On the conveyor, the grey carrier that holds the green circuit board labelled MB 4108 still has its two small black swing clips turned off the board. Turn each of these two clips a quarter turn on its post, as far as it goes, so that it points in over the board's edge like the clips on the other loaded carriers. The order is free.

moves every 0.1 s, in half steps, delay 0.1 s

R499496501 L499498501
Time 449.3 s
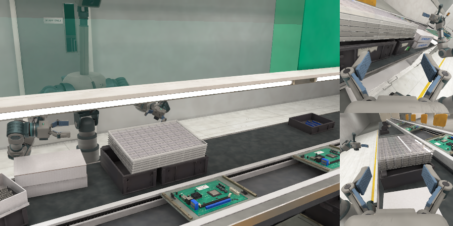C515 R386611597593507535533520408096e307655636 L473630713473507404411459522096e448640833

R499490501e487486498 L499490501e497504494
R497474503e466462496 L499474501e490506487
R496456504499500499500e456438494 L497458503499500499500e489498483
R497448503e458428493 L497450503e492488483
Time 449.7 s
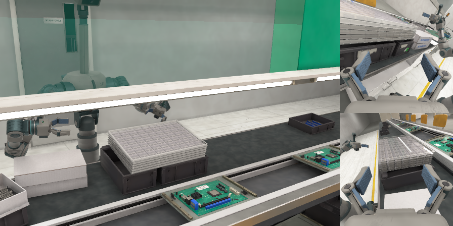C515 R386608597593507535533520408096e304651635 L473627712473506404411459522096e447640831

R499450501e463428493 L499448501e496484484
R500456500e470434495 L500454500e496482484
R500468500e476442501 L500466500501500501500e491484484
R499486501501500501500e479460504 Le489494486
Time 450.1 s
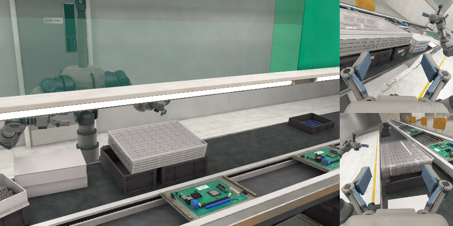C515 R386598597593507535533520408096e296635634 L473617712473506404411460522096e445637828

Re487482501
hold
hold
hold
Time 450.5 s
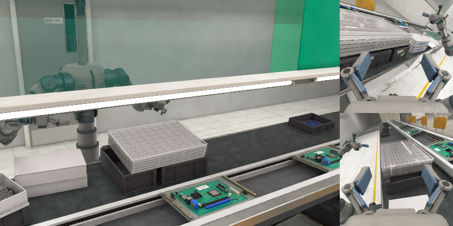C515 R386598597593507535533521408096e293630634 L473616712473507404411459522096e443637826

R503488509498510507500
R507480513497522517500
R508476517496534525500
R507474519496540531500
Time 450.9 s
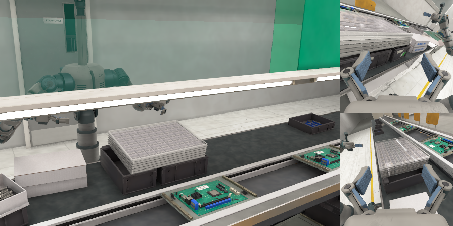C515 R387595598596516524521522405096e289628635 L473616712473507404411459522096e443637826

R504476516496542534500
R504482513495544532500 L500498503
R503486509496544531500
R500490506496542531500e477400481
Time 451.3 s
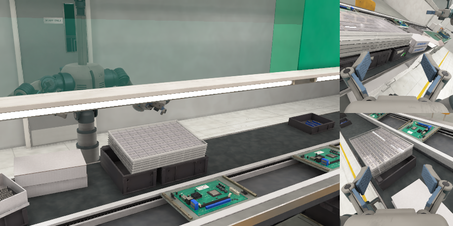C515 R388591601592540493485519403096e275609633 L473616712473507404411459522096e443637826

R494492500496542534500e506432472
R490496495496542531500e538476464
R489496494496538528500
R490500495498532524500
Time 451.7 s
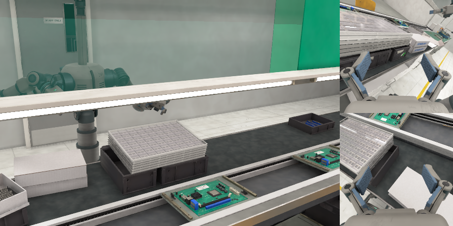C515 R387591600573559466453508412096e275594628 L473616713473507404411459522096e443637826

R493498496498526518500
R494500497498518513500
R496498498498508507500
hold
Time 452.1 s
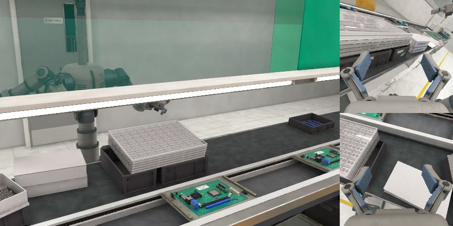C515 R386591599559566454438501422096e285596621 L473616712473507404411459522096e443637826

hold
R497498503500500500500
hold
B501503502
B502510509
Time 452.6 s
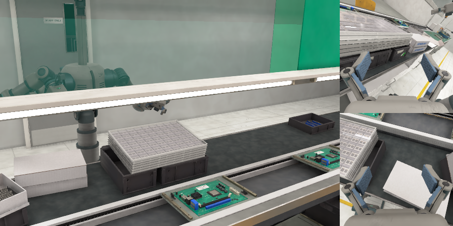C515 R386591599559566454438500422096e287596621 L473616713473507404411459522096e443637827

B505522519
B507534529
B509544537
B510552544
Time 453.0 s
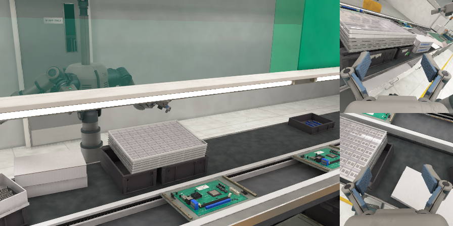C515 R403592604562566458443501418096e301597620 L483616723479507402410460516096e446637834

B512559550
B512562554
B512563556
B512563556
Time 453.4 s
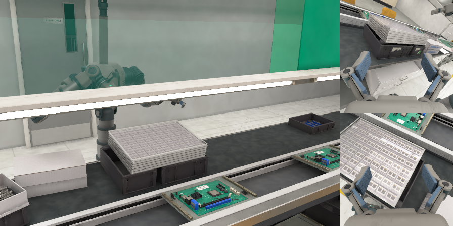C515 R453591630568567469459500409096e352597626 L511616761497507400409459500096e454637864

B512561554
B511557550
B510550544
B508542537
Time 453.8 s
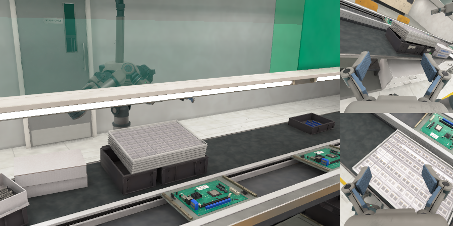C515 R490591657572567479473500404096e389596638 L528616795512507401410459487096e456637888

B506532529
B505521519
B503510509
B505502502
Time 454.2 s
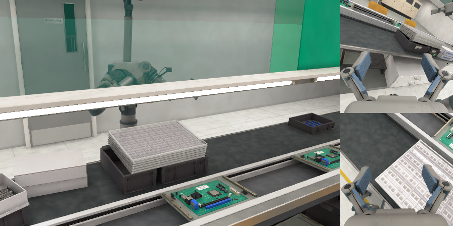C515 R505591670573567484479499402096e403596644 L533616811518506402411459481096e456636898

R493500490 B512499500
B524500501
B535501502
B544502502
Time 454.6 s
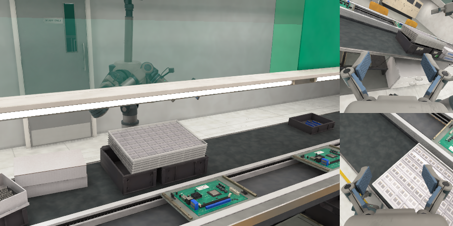C515 R509591665573566484479500402096e408596642 L537615805518507402410460481096e460636896

B552502502
B559501503
B564500503
B566499503
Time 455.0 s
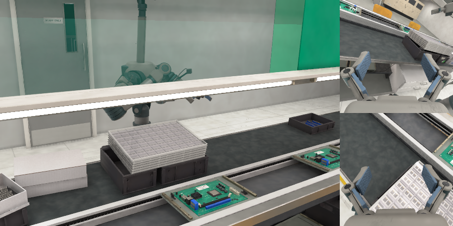C515 R536591656573566485480500402096e438597630 L563616797519507402411459480096e485637885

B567499503
B567500503
B564501503
B559501503
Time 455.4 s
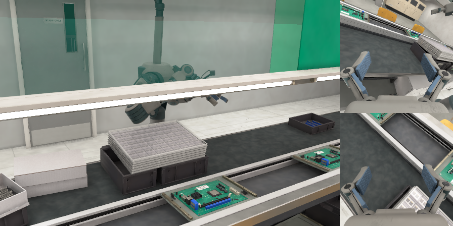C515 R560591646573567486481500402096e459596621 L586616787520507402411459479096e504637876

B552500503
B545500502
B536500502
B526500501
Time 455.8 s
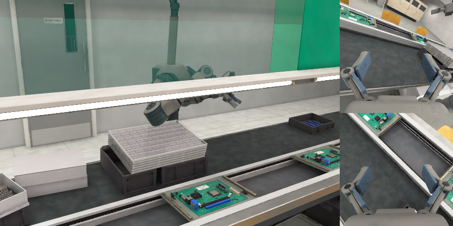C515 R583591637573567486481500402096e484596610 L608616779520507402411459479096e528637866

B514500501
hold
hold
hold
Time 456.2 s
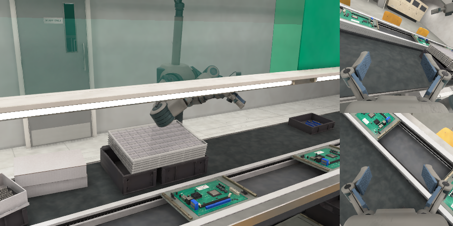C515 R586591636573567486482500402096e488596609 L611616778521507402411459478096e531637864

hold
hold
hold
hold
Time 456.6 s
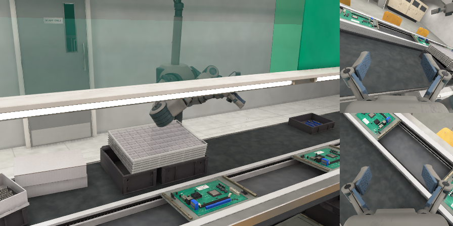C515 R586591636573567486482500402096e488596609 L611616778521507402411459478096e531637864

hold
E487502
E460506
E426511
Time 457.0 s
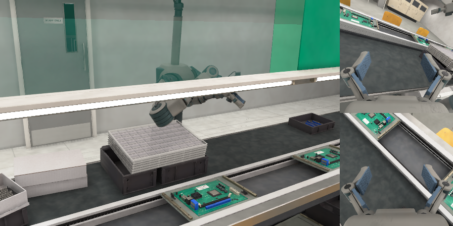C515 R586591636573567486482500402096e488596609 L611616778521507402411459478096e531637864

E395515
E377517
E374518
E389516
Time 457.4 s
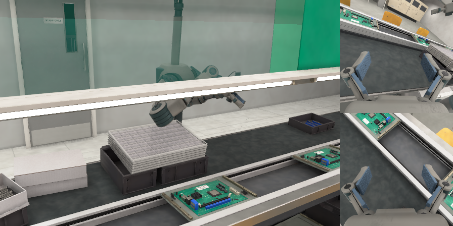C515 R586591636573567486482500402096e488596609 L611616778521507402411459478096e531637864

E418512
hold
hold
hold
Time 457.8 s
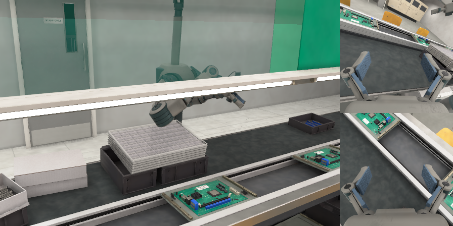C515 R586591636573567486482500402096e488596609 L611616778521507402411459478096e531637864

hold
hold
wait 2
R495516479500512500460
R493538458500524500460
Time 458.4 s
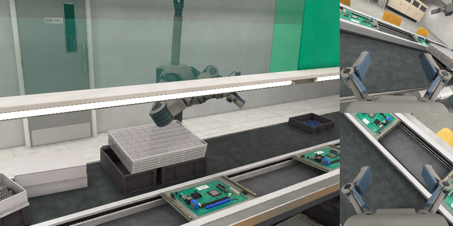C515 R586591636573566486481500402096e488596609 L611616778521507402411459478096e531637864

R490558436499536497460
R486568423498544499460
R484572417500546500460
R484572415500546500469
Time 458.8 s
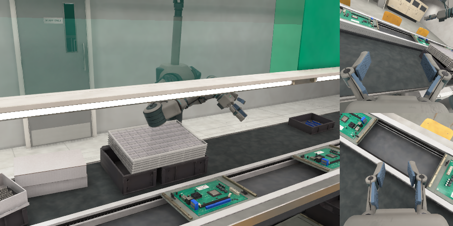C515 R584605621567566466455500411040e481597610 L611616778521507402411459478096e531637864

R485570413500546500500
R483568412502544501500
R484566410504540502500
R482562409503536504500
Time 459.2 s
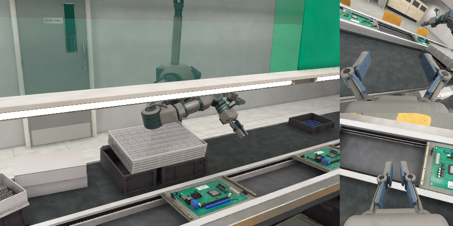C515 R581621602552567448429501430014e477600611 L611616778521507402411459478096e531637864

R479554406506530505500
R478546403510524507500
R478538400518514514500
R478532400527504518500
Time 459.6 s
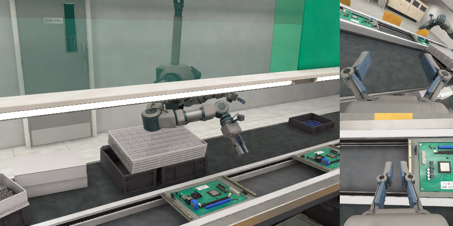C515 R576634579535575444416500446014e478603612 L611616778521507402411459478096e531637864

R481532407535502523500
R484534422543500525500
R488530444542500524500
R493524462535500520500
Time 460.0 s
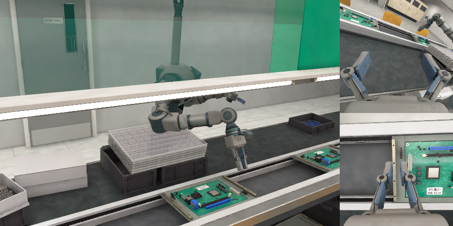C515 R572642561520593469415500447014e490605611 L611616777521507402411459478096e531637864

R496516478526498516500
R498508487517498511500
R500500496508500506500
R500496500
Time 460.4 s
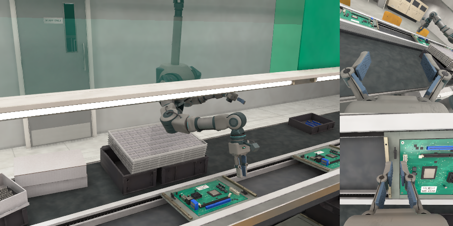C515 R572645557512598482415501447014e500604612 L611616777521507402411459478096e531637864

hold
hold
hold
R500496504
R499492506
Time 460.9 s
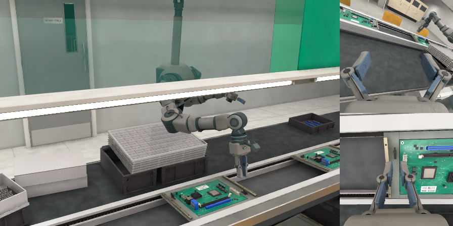C515 R572645557511598482415500447014e501604612 L611616777521507402411459478096e531637864

hold
hold
hold
R505514496
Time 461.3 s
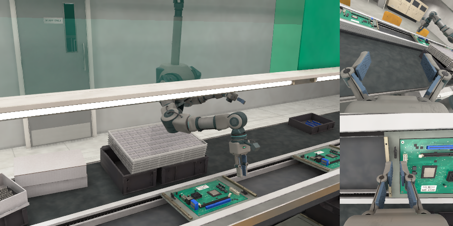C515 R572645557511598482415500447014e501604612 L611616777521507402411459478096e531637864

R510532489
R514546487500502500500
R513550484
R509542491
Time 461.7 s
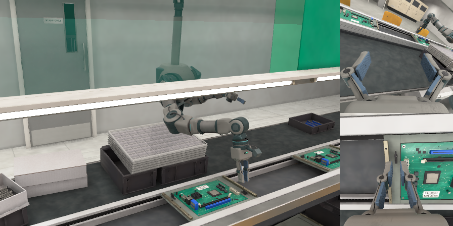C515 R574652555511598483415500447014e505606613 L611616777521507402411459478096e531637864

R503532499
R498520504
R496512503
hold
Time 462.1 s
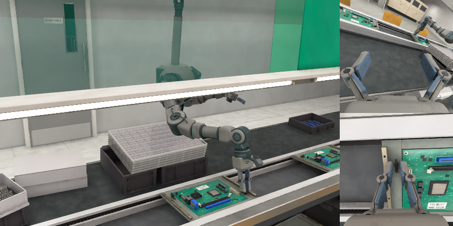C515 R575660553511598482415500448014e507608614 L611616777521507402411459478096e531637864

hold
R499496502500500500486
hold
hold
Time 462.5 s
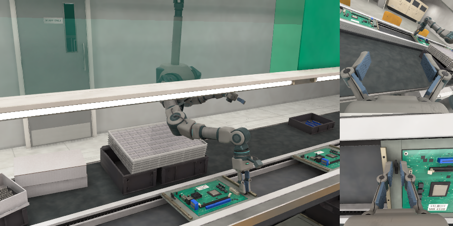C515 R575661553511598482415500448011e508608614 L611616777521507402411459478096e531637864

hold
R499496502500496500500
R499496502497474505500
R499496502493446510500
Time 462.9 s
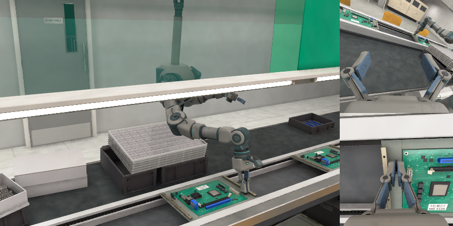C515 R575661553511598483415500447003e508608614 L611616778521507402411459478096e531637864

R499496502490420515500
R498496504487402516500
R498496504488394519500
R499496502487394520500
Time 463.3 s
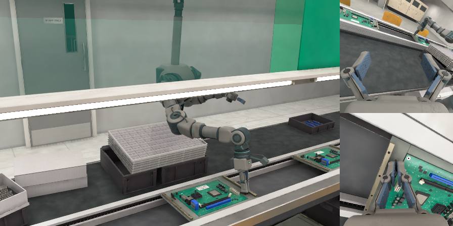C515 R575661553511598482456489411004e507607614 L611616777521507402411459478096e531637864

R499498502488400519500
R499498502489410517500
R498498504491428513500
R497498501493448510500
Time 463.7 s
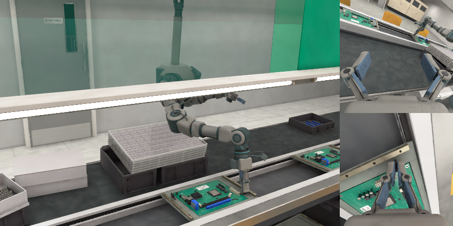C515 R575660553511598483535480408004e506604613 L611616778521507402411459478096e531637864

R497498501495466506500
R499498502495480504500
hold
hold
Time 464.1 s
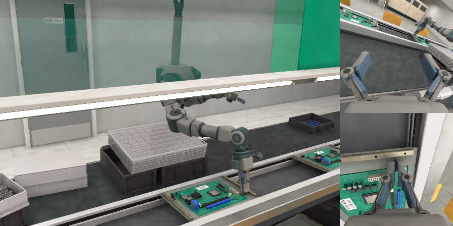C515 R575660553511598483554479418004e506604613 L611616778521507402411459478096e531637864

R499498502499496502510
R499498502499496502508
hold
hold
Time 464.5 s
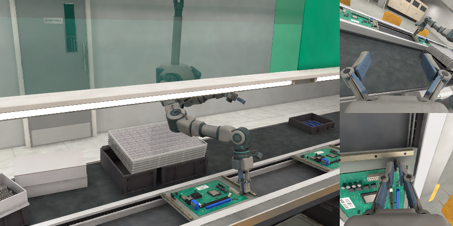C515 R575661553510598482555480419014e506604613 L611616777521507402411459478096e531637864

R498492504
R495476502499502497500
R488458501497508494500
R465442498490522481500
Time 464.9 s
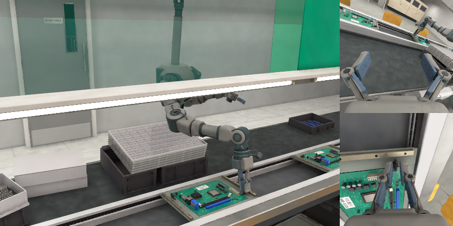C515 R574658553512598482554478419014e503603612 L611616777521507402411459478096e531637864

R441436496483536468500
R428446496479542462500
R428464496479544462500
R429478497480546460500
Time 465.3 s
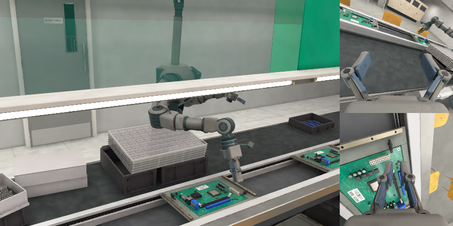C515 R564648552524591467530460413014e481597610 L611616777521507402411459478096e531637864

R428484496482548461500
R419488500489550465500
R407492501499554468500
R399498499509556473500
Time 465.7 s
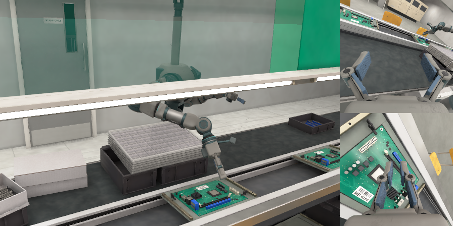C515 R546645551531576444480447417014e459572613 L611616777521507402411459478096e531637864

R393506498521556477500
R390510499532554483500
R392512500538550488500
R395516502545546492500
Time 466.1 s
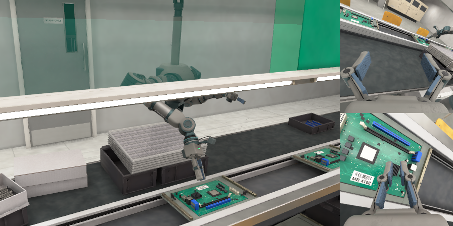C515 R525646551522580444445463425014e454561617 L611616778521507402411459478096e531637864

R402518503548542494500
R416514501545534496500
R431510502538526497500
R450508505530520498500
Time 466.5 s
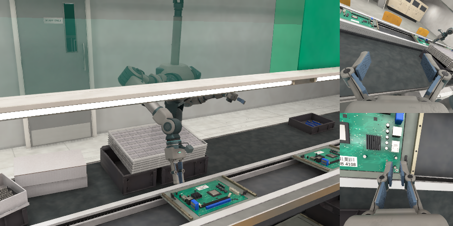C515 R502650550512595470421491440014e452557619 L611616777521507402411459478096e531637864

R466504505522514498500
R482500504512508499500
hold
hold
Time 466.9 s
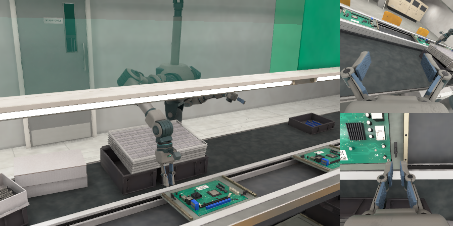C515 R496652551511598482416500446014e451559619 L611616777521507402411459478096e531637864

hold
R506502492
R514508482
R516518479
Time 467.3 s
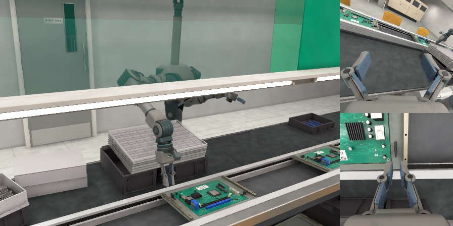C515 R497653549511598483415500447014e453562617 L611616778521507402411459478096e531637864

R512524481
R507524490
R501518498
R499512502
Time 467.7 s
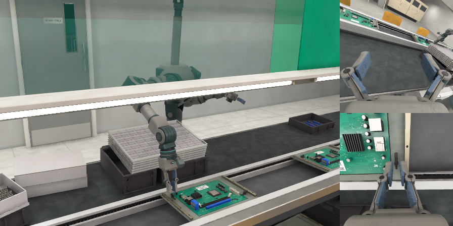C515 R499658546511598483415500447014e455567615 L611616777521507402411459478096e531637864

R499506502
hold
hold
R498496504500500500486
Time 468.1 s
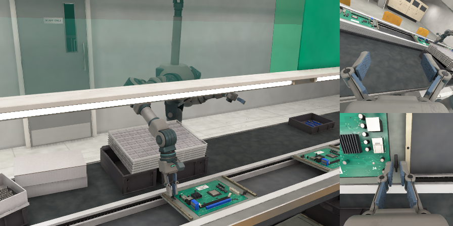C515 R499660546511598483415500447014e456569615 L611616777521507402411459478096e531637864

hold
hold
hold
R499496502500496500500
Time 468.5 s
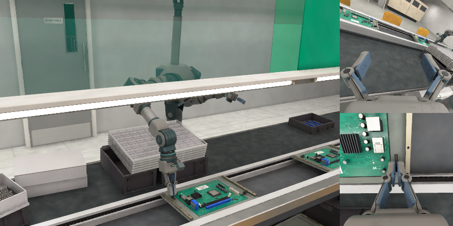C515 R499660546511598483415500447003e456568615 L611616777521507402411459478096e531637864

R499496502495474504500
R499496502493446510500
R499496502491420513500
R501496503487402516500
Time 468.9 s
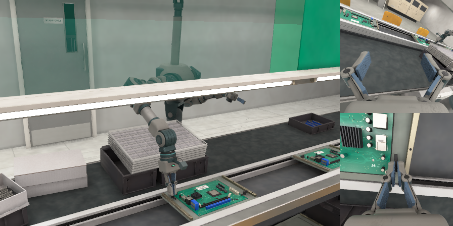C515 R499660546511598482428496431003e455568615 L611616777521507402411459478096e531637864

R501496503486396518500
R499496502487396520500
R499496502488400519500
R499496502487410516500
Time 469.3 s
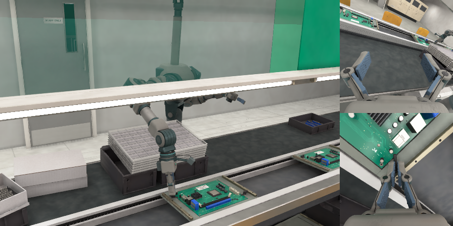C515 R499660546511598483504482402004e455569615 L611616777521507402411459478096e531637864

R499496502489428512500
R499496502493448510500
R499496502496466507500
R498496504495480504500
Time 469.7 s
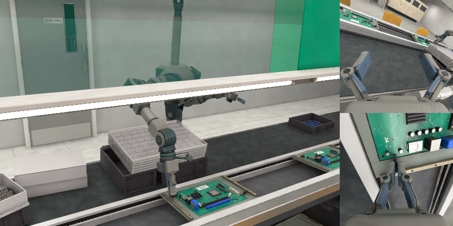C515 R500660546512598483548479415004e455569615 L611616777521507402411459478096e531637864

hold
hold
R499498502499496502510
R499498502499496502508
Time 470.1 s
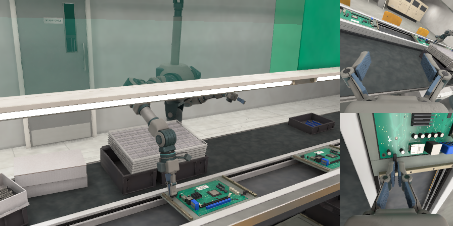C515 R500660546511598482555479419004e455569615 L611616777521507402411459478096e531637864

hold
hold
R499492502500500500500
R498474504502502496500
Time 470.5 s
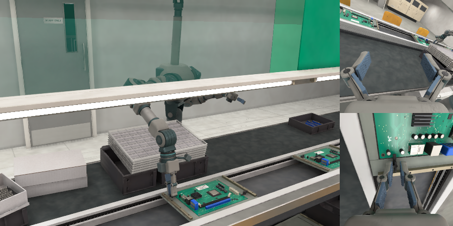C515 R499660546511598482556479420014e455569615 L611616777521507402411459478096e531637864

R499454506502508492500
R497432510504524479500e472466519
R495420513506538467540
R494424515509544462540
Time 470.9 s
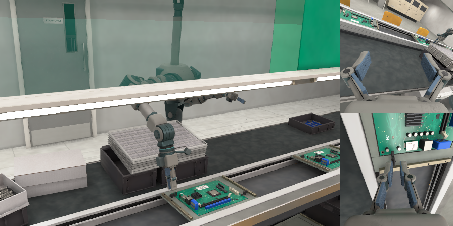C515 R499650547519597482543476413014e449561619 L611616777521507402411459478096e531637864

R496436516510546460540
R497446514508548459540
R495452513508548459540
R495454513510546460530
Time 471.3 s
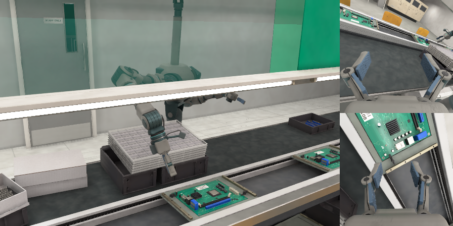C515 R499638549538590478508473404065e443556625 L611616777521507402411459478096e531637864

R495456513510546460500
R494458515508546459500
R494460515507544461500
R495464513507540465500
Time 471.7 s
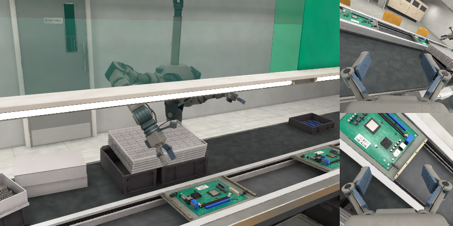C515 R498630552554577467467483407095e434552633 L611616777521507402411459478096e531637864

R495470509506534471500
R496476507505524478500
R496482507504516484500
R497490505500510491500
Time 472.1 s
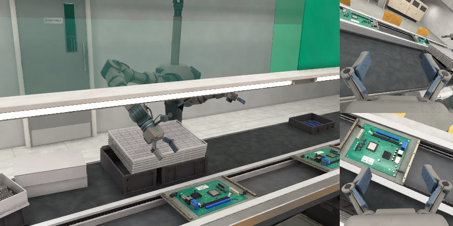C515 R497623554560566455441498419095e428551641 L611616778521507402411459478096e531637864

hold
R501496503500500500500
hold
hold
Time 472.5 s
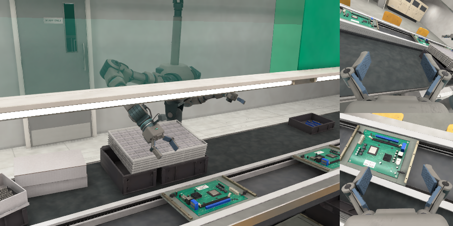C515 R497623554560564453438500421095e427551641 L611616777521507402411459478096e531637864

hold
hold
hold
hold
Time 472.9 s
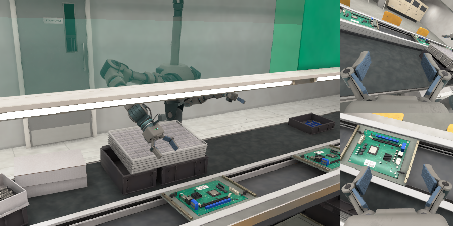C515 R497623554560564453438500421095e427551641 L611616777521507402411459478096e531637864

hold
hold
hold
hold
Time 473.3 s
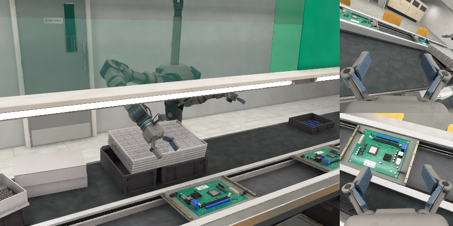C515 R497623554560564453438500421095e427551641 L611616777521507402411459478096e531637864

done
